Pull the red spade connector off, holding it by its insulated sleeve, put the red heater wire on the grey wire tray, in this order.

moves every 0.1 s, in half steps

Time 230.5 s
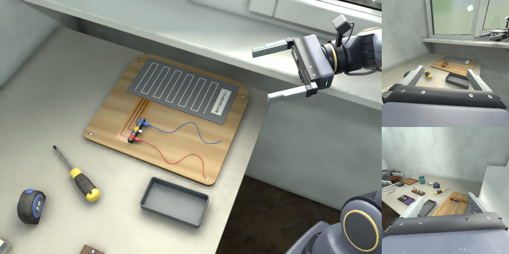C557 R538639372403518485484496599110e601573326 L477651277491509599599509508110e504575193

R501498498 L501498498
R495498496
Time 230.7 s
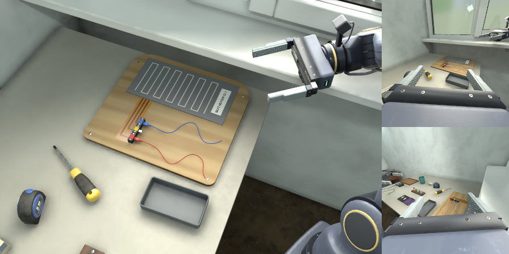C557 R538639372403518485484496599110e601573326 L477651277491509599599509508110e504575193

R485498493500502497488
R469496488499506494500
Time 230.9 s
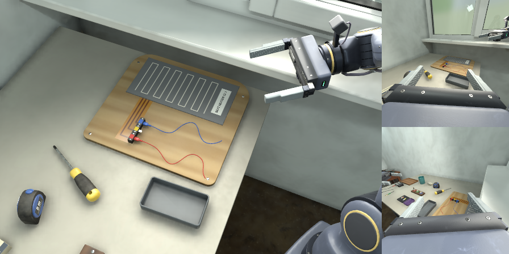C557 R535639372403519486485496599109e601573325 L477651277491509599599509508110e504575193

R449492484499510494474
R430498479497514490500 L501500498
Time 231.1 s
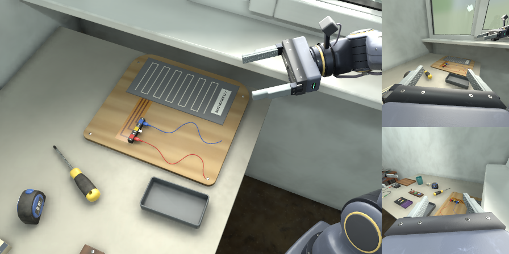C557 R529638370403522490489497599084e602572322 L477651277491509599599510508110e504575193

R417508480497518488485
R412524483498520486500
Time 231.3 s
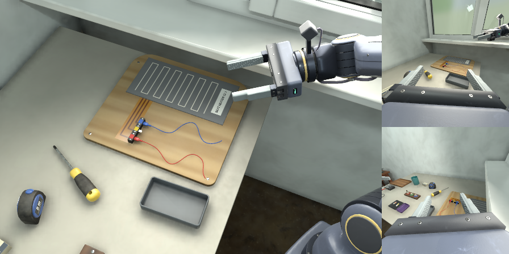C557 R519640368404526496496499600072e604572319 L477651277491509599599509508110e504575193

R416542488498520486488
R422562493497520485500
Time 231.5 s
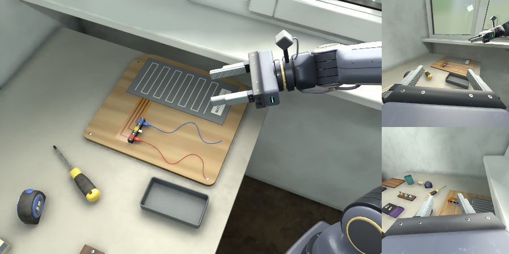C557 R511645367405531502502500600060e603572321 L477651277491509599599509508110e504575193

R427580497497522485489
R430590499498522483500
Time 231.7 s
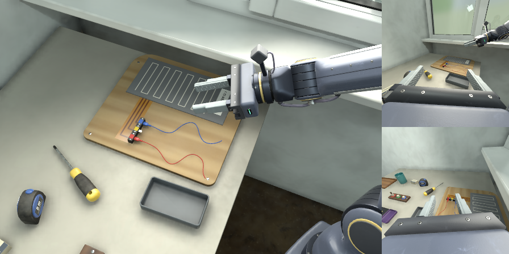C557 R502654367407537509511501599049e599573327 L477651277491509599599509508110e504575193

R433590502497520485489
R433590502497520485500
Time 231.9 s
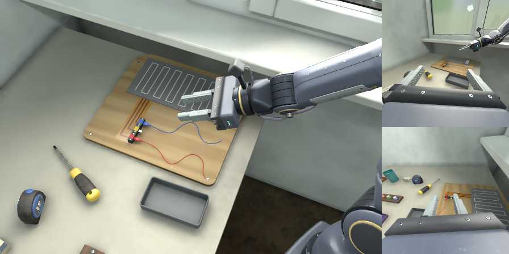C557 R495664367410542515517502598038e591576334 L477651277491509599599509508110e504575193

R433592502497520485489
R434594500498520483500
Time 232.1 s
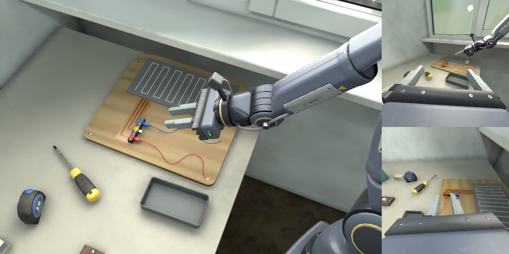C557 R488674367414547521524502597027e581579341 L477651277491509599599509509110e504575193

R436590501498522483491
R443578502498520486500e376532494
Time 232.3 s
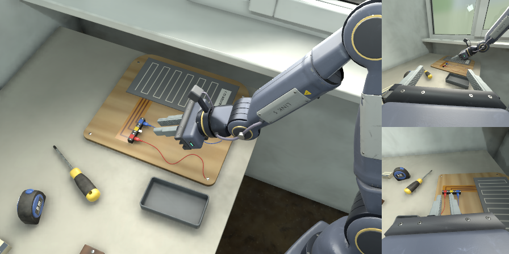C557 R481683367419553526532502595018e568583343 L477651277491509599599509509110e504575193

R450568502499516489500e384528477
R465548503500512493500e409522468
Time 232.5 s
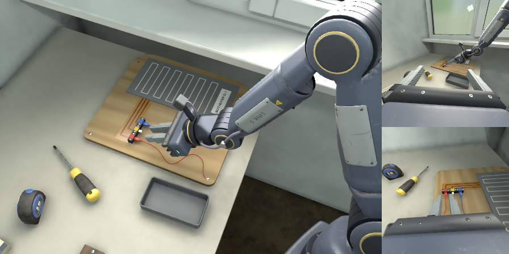C557 R476690368422556530536501593018e556586341 L477651277491509599599509508110e504575193

R478530503501508496500e434514467
R489514501500504497500e461506475
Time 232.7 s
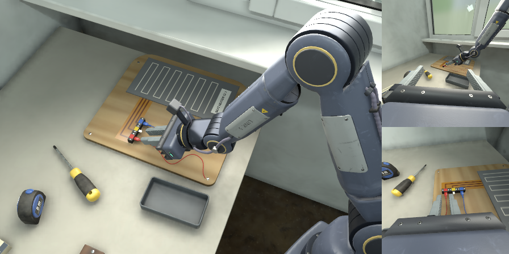C557 R474693368424557532538500592018e549587338 L477651277491509599599509508110e504575193

R497504500
hold
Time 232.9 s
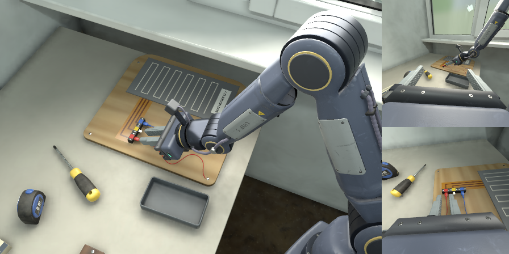C557 R473693368424557532539500592018e547587336 L477651277491509599599509508110e504575193

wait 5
R503498500
hold
hold
hold
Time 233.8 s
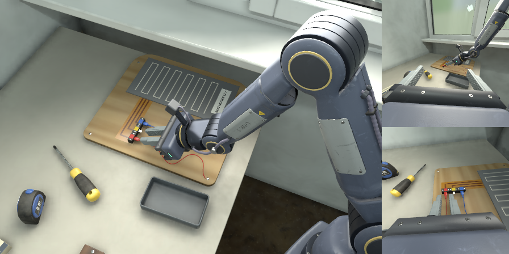C557 R474693368424557532539500592018e547587336 L477651277491509599599509508110e504575193

R497502500
R490510503e479510494
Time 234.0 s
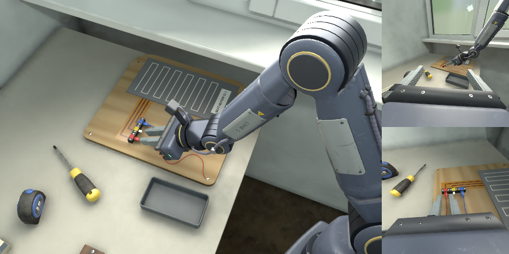C557 R473693368424557532539500592018e546588336 L477651277491509599599509508110e504575193

R484518508e464516488
R477522510e457522487
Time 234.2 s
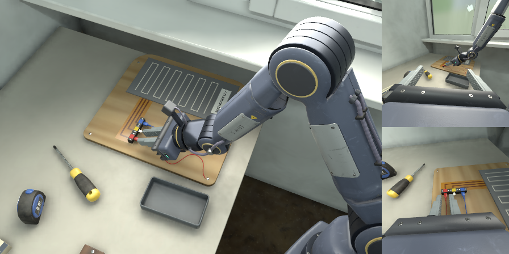C557 R471696369424557532539500592018e543589335 L477651277491509599599509508110e504575193

R477522510e458524486
R481520508e464522485
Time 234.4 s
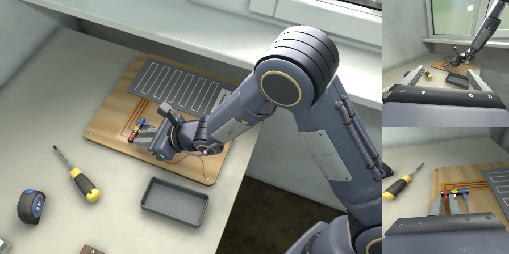C557 R468698370424557532539500592018e538592334 L477651277491509599599509508110e504575193

R488512506e473516487
R493506502
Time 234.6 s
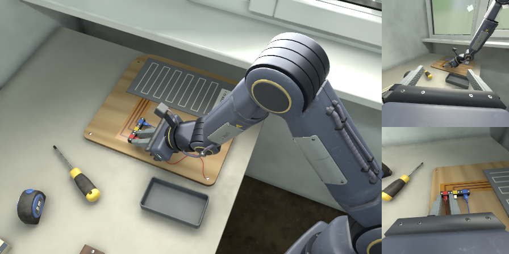C557 R467700371424557532539500592018e535594332 L477651277491509599599509508110e504575193

R498502503
R500500500
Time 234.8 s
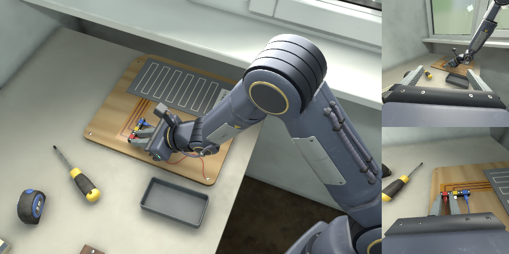C557 R467700371424557532539500592018e534594332 L477651277491509599599509508110e504575193

hold
R501498498500500500482
hold
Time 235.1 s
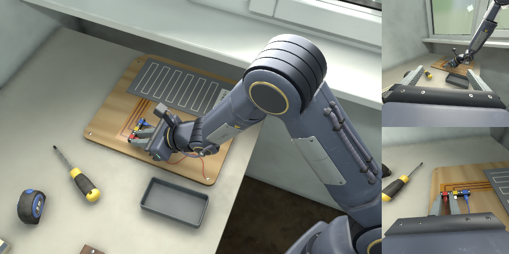C557 R467700371424557532539500592018e534594332 L477651277491509599599509508110e504575193

hold
hold
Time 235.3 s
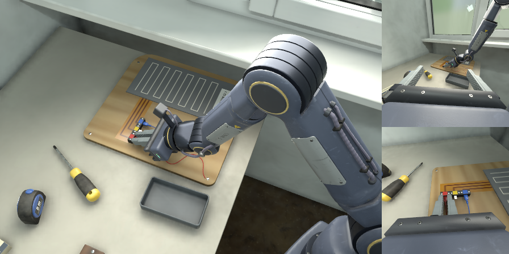C557 R467700371424557532539500592009e534594332 L477651277491509599599509508110e504575193

hold
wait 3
R507498498
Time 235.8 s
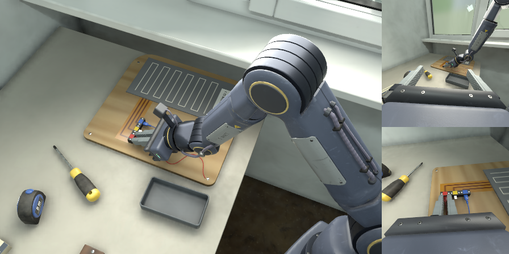C557 R467700371424557532539500592008e534594332 L477651277491509599599509508110e504575193

R511498496
R515498494
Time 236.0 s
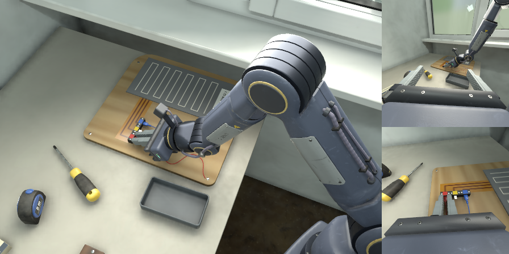C557 R467700371424557532539500592008e534594332 L477651277491509599599509508110e504575193

R522498491
R526498489
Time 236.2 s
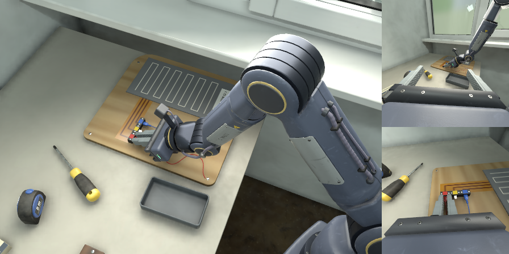C557 R467700371424556532539500592008e534594332 L477651277491509599599509508110e504575193

R530498487
R530498487
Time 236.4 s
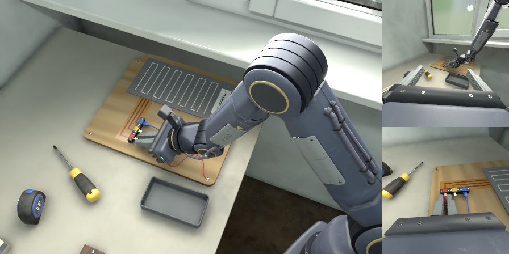C557 R470700370424557532539500592008e535594332 L478651277491509599599510508110e504575193

R522498491 L501498498
hold
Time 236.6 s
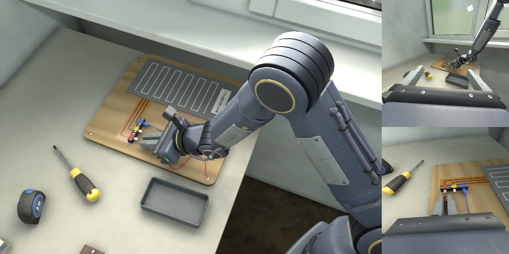C557 R472700369424557532539500592008e536593332 L478651277491509599599510508110e504575193

R502500501 L499500502
hold
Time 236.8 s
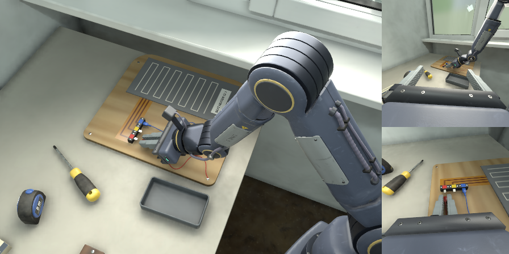C557 R472700369424557532539500592008e536593332 L477651277491509599599509508110e504575193

hold
R502492497
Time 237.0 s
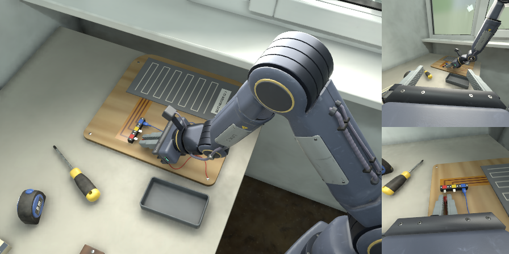C557 R472700369424557532539500592008e536593332 L477651277491509599599509508110e504575193

R504484495
R508472493
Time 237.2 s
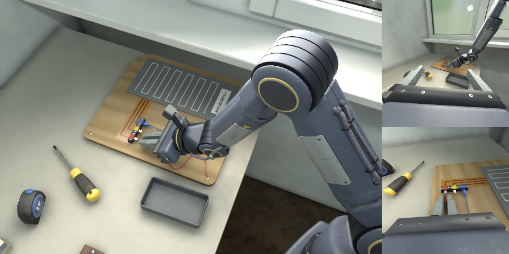C557 R472698369424557532539500592008e537592331 L477651277491509599599509508110e504575193

R510462493
R513446490501500498500e534460468
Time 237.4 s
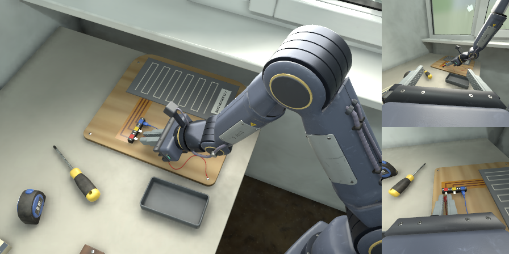C557 R473693368424557532539500592008e540589330 L477651277491509599599509508110e504575193

R514432485e539452452
R517418481e559446449
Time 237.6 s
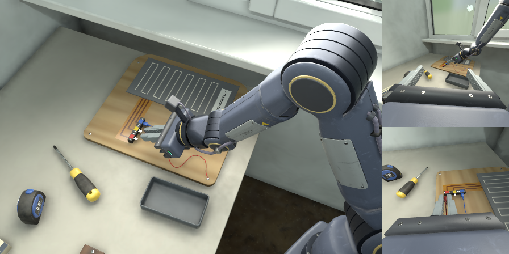C557 R474685366425558532539499592008e544583325 L477651277491509599599509508110e504575193

R520408480498500499500e578446454
R523402480498498499500e598448464
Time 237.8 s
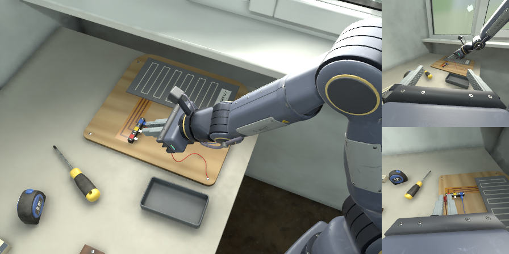C557 R477675364425558531538500592008e553577320 L477651277491509599599509508110e504575193

R523396477e609454473
R522402474500498497500e610466481
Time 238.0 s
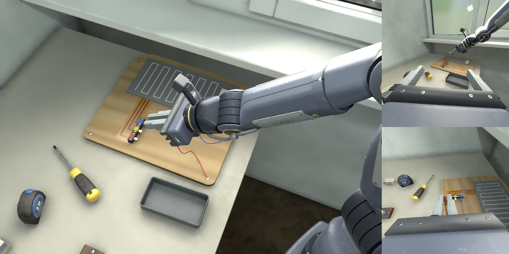C557 R479664361425558531538500593008e565572317 L477651277491509599599509508110e504575193

R522408471
R522418464500500497500 L501500498
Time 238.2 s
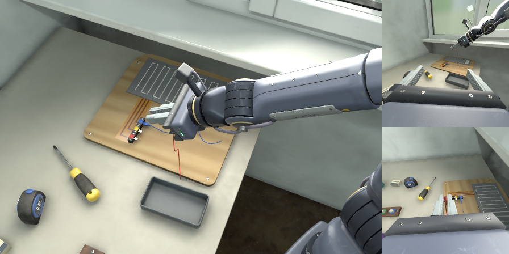C557 R481655358425559530537500593008e577570315 L477651277491509599599509508110e504575193

R521432453
R520444445498498499500e573500490
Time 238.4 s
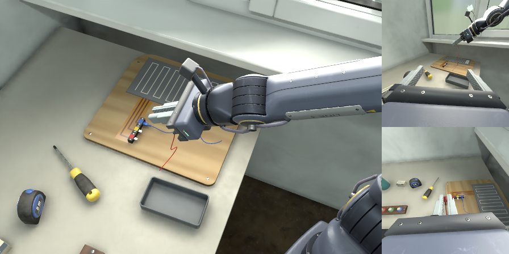C557 R483648352426560530537500593008e586569313 L477651277491509599599509508110e503575193

R518458443498496496500
R518470443
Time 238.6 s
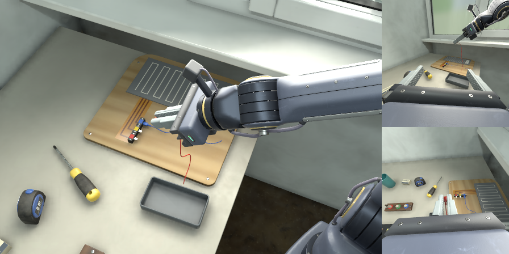C557 R485644347426561528536500593008e594569314 L477651277491509599599509508110e504575193

R514482443500498497500
R510490447
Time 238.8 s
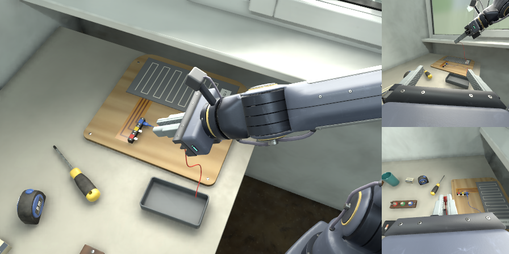C557 R486642341427562528535499593008e598570315 L477651277491509599599509508110e504575193

R508494456498498499500
R507496468498498499500
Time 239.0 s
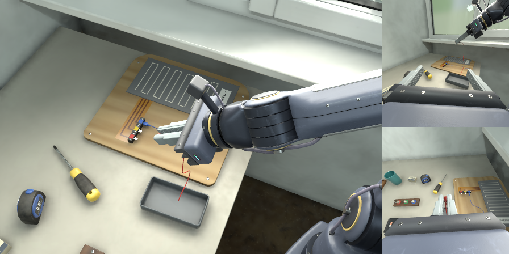C557 R487642336427562527535500594008e600571317 L477651277491509599599509508110e504575193

R506498479
R504498491e506508522
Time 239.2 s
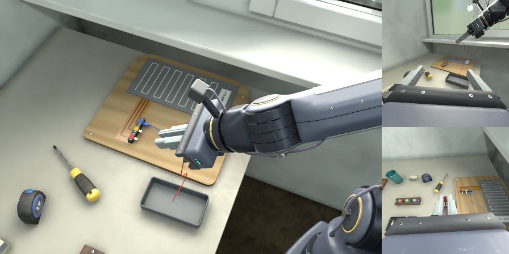C557 R488642335427563527535500594008e601571319 L477651277491509599599509508110e504575193

Re503506515
hold
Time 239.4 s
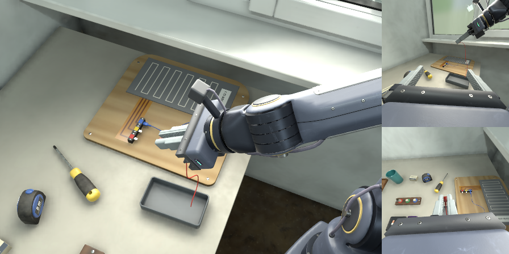C557 R488642335427563527535500594008e602572321 L477651277491509599599509508110e504575193

hold
hold
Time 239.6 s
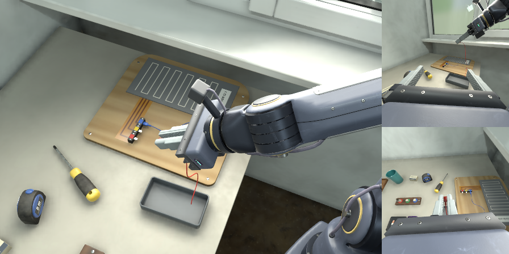C557 R488642335427563527535500594008e602572321 L477651277491509599599509508110e504575193

hold
hold
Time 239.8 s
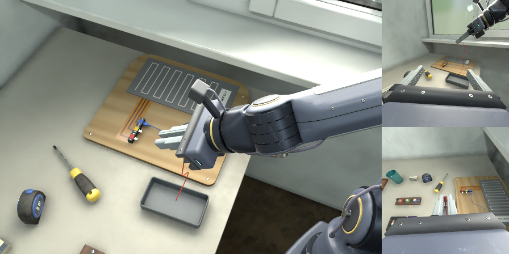C557 R488642335427563527535500594008e602572321 L477651277491509599599509508110e504575193

hold
hold
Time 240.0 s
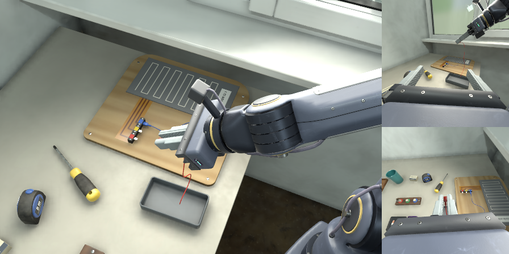C557 R488642335427563527535500594008e602572321 L477651277491509599599509508110e504575193

hold
hold
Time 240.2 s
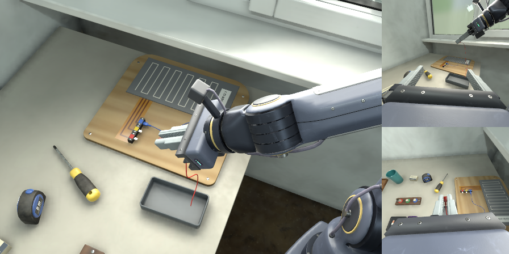C557 R488642335427563527535500594008e602572321 L477651277491509599599509508110e504575193

hold
hold
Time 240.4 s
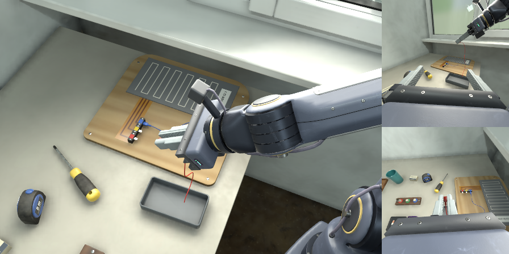C557 R488642335427563527535500594008e602572321 L477651277491509599599509508110e504575193

hold
hold
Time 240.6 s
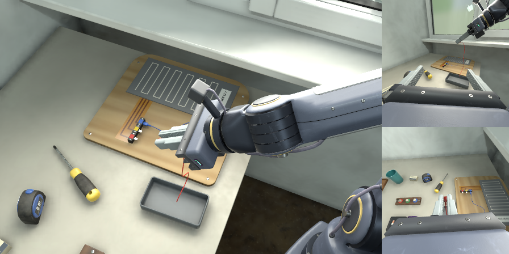C557 R488642335427563527535500594008e602572321 L477651277491509599599509508110e504575193

hold
hold
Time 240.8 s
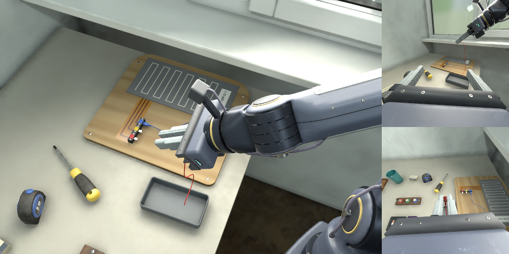C557 R488642335427563527535500594008e602572321 L477651277491509599599509508110e504575193

hold
hold
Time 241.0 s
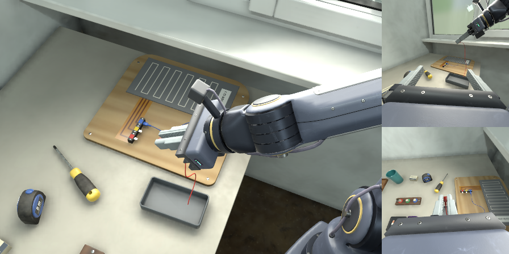C557 R488642335427563527535500594008e602572321 L477651277491509599599509508110e504575193

hold
hold
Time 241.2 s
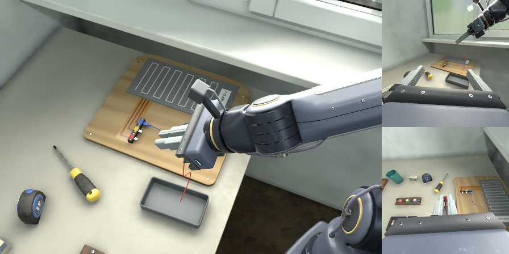C557 R488642335427563527535500594008e602572321 L477651277491509599599509508110e504575193

hold
hold
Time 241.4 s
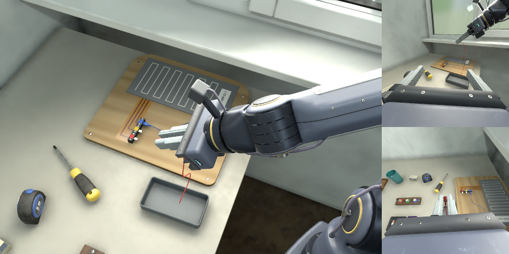C557 R488642335427563527535500594008e602572321 L477651277491509599599509508110e504575193

hold
hold
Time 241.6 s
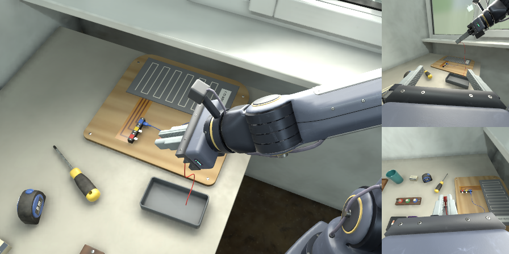C557 R488642335427563527535500594008e602572321 L477651277491509599599509508110e504575193

hold
hold
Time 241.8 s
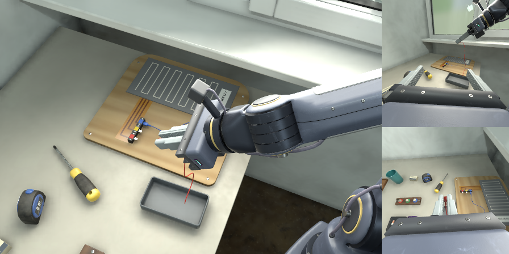C557 R488642335427563527535500594008e602572321 L477651277491509599599509508110e504575193

hold
hold
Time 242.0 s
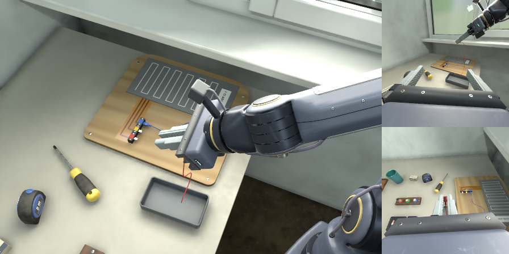C557 R488642335427563527535500594008e602572321 L477651277491509599599509508110e504575193

hold
R501508498e493492480
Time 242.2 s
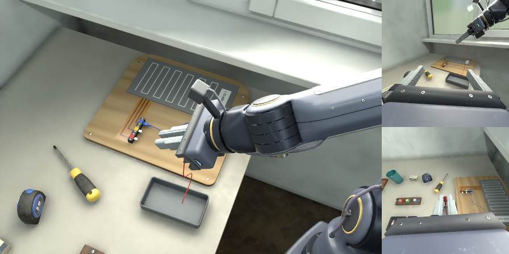C557 R488642335427563527535500594008e602572321 L477651277491509599599509508110e504575193

R501518498e482484454
R501536498500500497500e463480426
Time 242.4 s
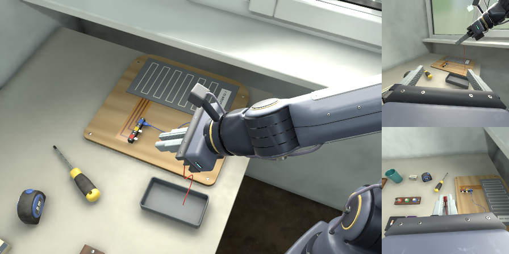C557 R488644335427563527535500594008e600570316 L477651277491509599599509508110e504575193

R501550498
R498568499
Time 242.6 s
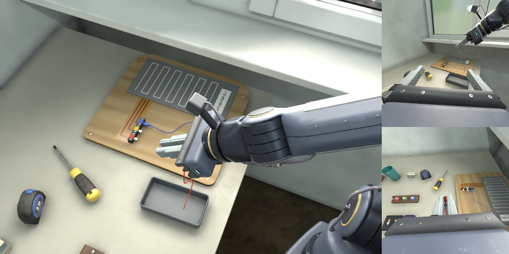C557 R487651335428563527535500594008e594568307 L477651277491509599599509508110e504575193

R495574496498500499500
R494582495498500496500
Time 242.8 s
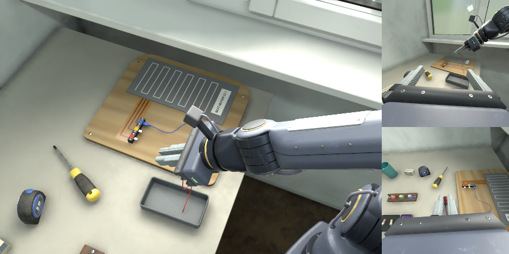C557 R487660334428564527535500594008e582568293 L477651277491509599599509509110e504575193

R490578493498500496500
R490576493498500496500
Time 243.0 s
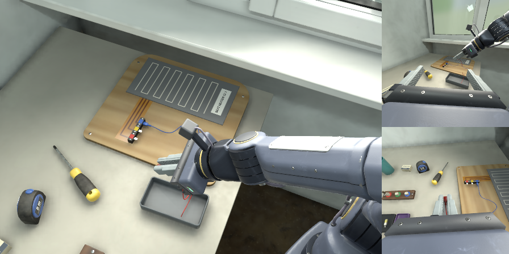C557 R485668333429566527535500594008e568571282 L477651277491509599599509509110e504575193

R491576496
R492574497500498497500
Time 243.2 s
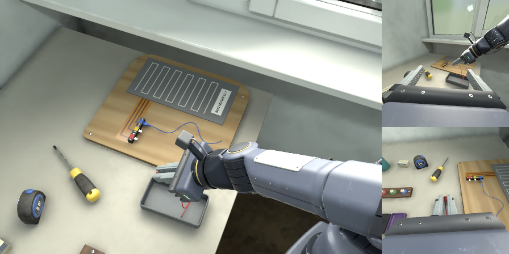C557 R484677333430567526535499594008e555577276 L477651277491509599599509509110e504575193

R494574498498498496500
R496568499
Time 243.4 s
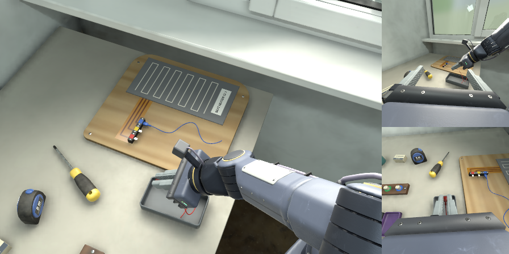C557 R483685333431568526535500594008e545583272 L477651277491509599599509508110e504575193

R496566499498500499500
R495558496500500497500
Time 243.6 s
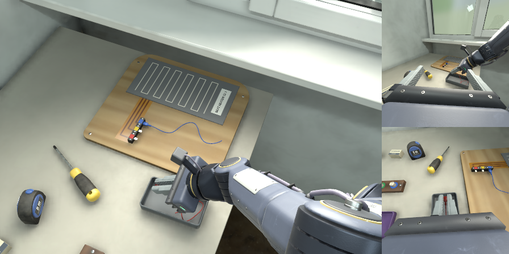C557 R482692333432568525535500594008e537589271 L477651277491509599599509508110e504575193

R497552498
R498544496498500499500
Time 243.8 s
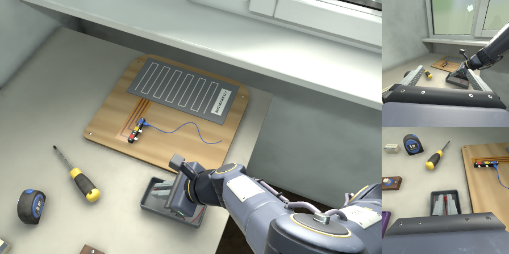C557 R482697332432569525535500594008e531595269 L477651277491509599599509508110e504575193

R498534496
R498524499
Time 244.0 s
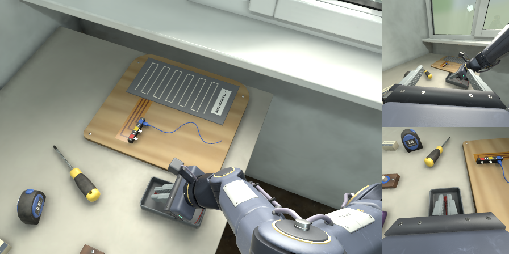C557 R481700332432569525535500594008e528599269 L477651277491509599599509508110e504575193

R500514500
hold
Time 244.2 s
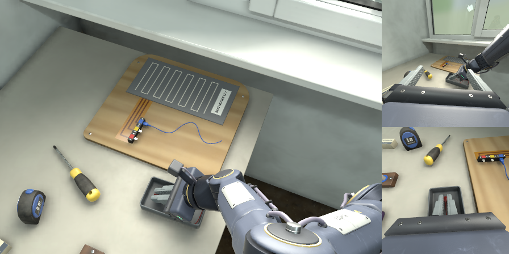C557 R481702332432569525535500594008e526601268 L477651277491509599599509508110e504575193

R503500500500500500500
hold
hold
R502498501500500500510
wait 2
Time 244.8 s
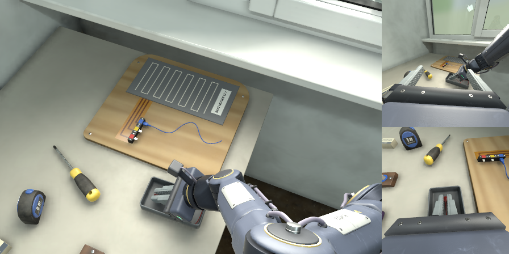C557 R481702332432569525535500594008e526601268 L477651277491509599599509508110e504575193

hold
hold
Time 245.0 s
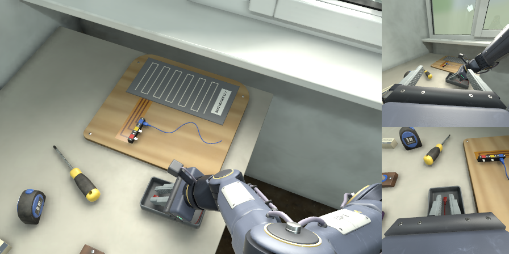C557 R481702332432569525535500594018e526601268 L477651277491509599599509508110e504575193

hold
R503498500
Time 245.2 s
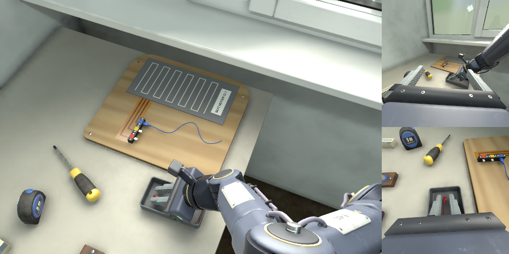C557 R481702332432569525535500594018e526601268 L477651277491509599599509508110e504575193

R504488498
R507476498
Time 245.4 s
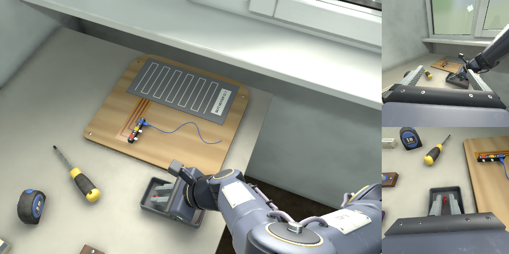C557 R481701332432569525535500594018e527600268 L477651277491509599599509508110e504575193

R515456497
R520436493500500500518e566436505
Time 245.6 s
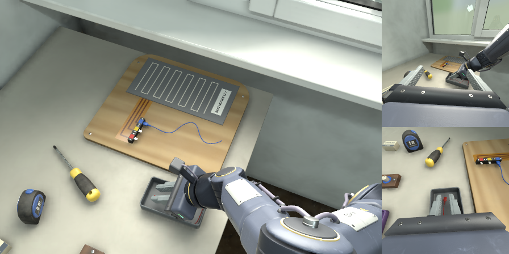C557 R482697331432569525535500594018e531595269 L477651277491509599599509508110e504575193

R530418490e597418509
R538410486500500500535
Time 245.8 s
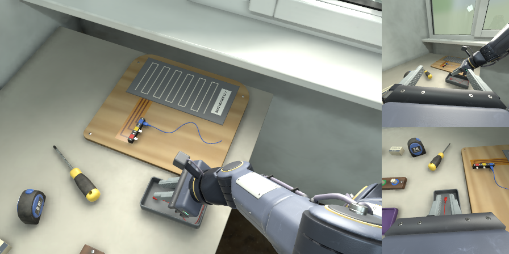C557 R485688330432569525534500594027e541587270 L477651277491509599599509508110e504575193

R544410486
R544418486500500500518
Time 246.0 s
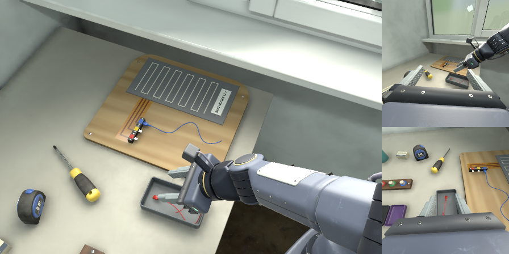C557 R490678329432569525534500594053e557577273 L477651277491509599599509508110e504575193

R533440490
R522464494
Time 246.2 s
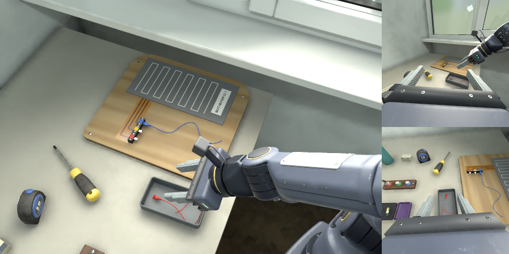C557 R494672327432569525534500594059e571571279 L477651277491509599599509508110e504575193

R510484497
R503494500
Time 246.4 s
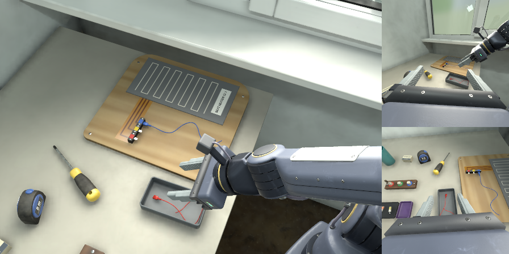C557 R495670327432569525534500594059e575570281 L477651277491509599599509508110e504575193

hold
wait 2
R503498500
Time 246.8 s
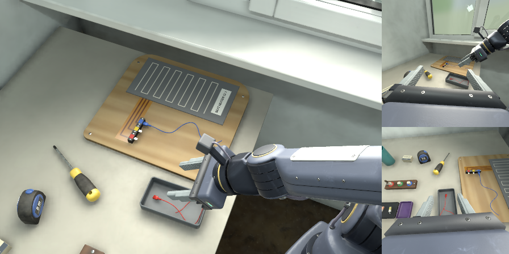C557 R495670327432569525535500594059e575570281 L477651277491509599599509508110e504575193

hold
hold
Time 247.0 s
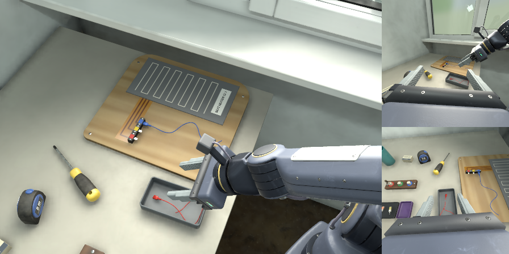C557 R495669327432569525535500594059e576570281 L477651277491509599599509508110e504575193

hold
hold
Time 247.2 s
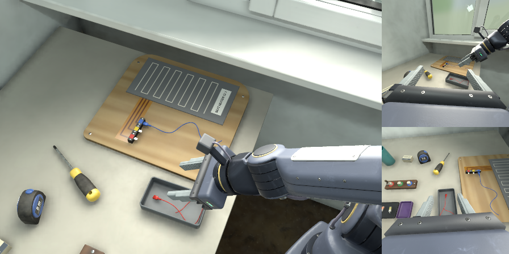C557 R495669327432569525535500594059e576570281 L477651277491509599599509508110e504575193

hold
hold
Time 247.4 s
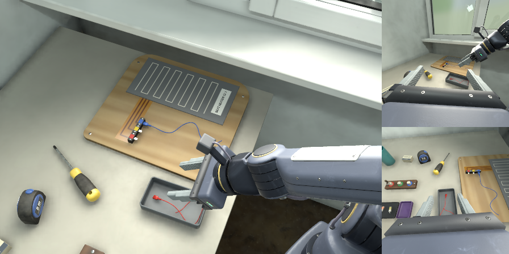C557 R495669327432569525535500594059e576570281 L477651277491509599599509508110e504575193

hold
hold
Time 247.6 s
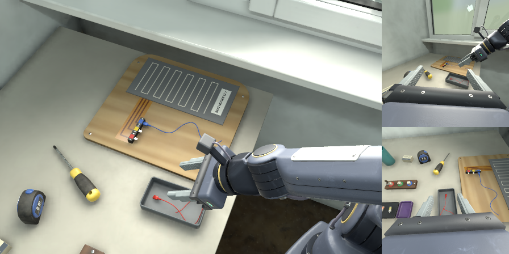C557 R495669327432569525535500594059e576570281 L477651277491509599599509508110e504575193

done
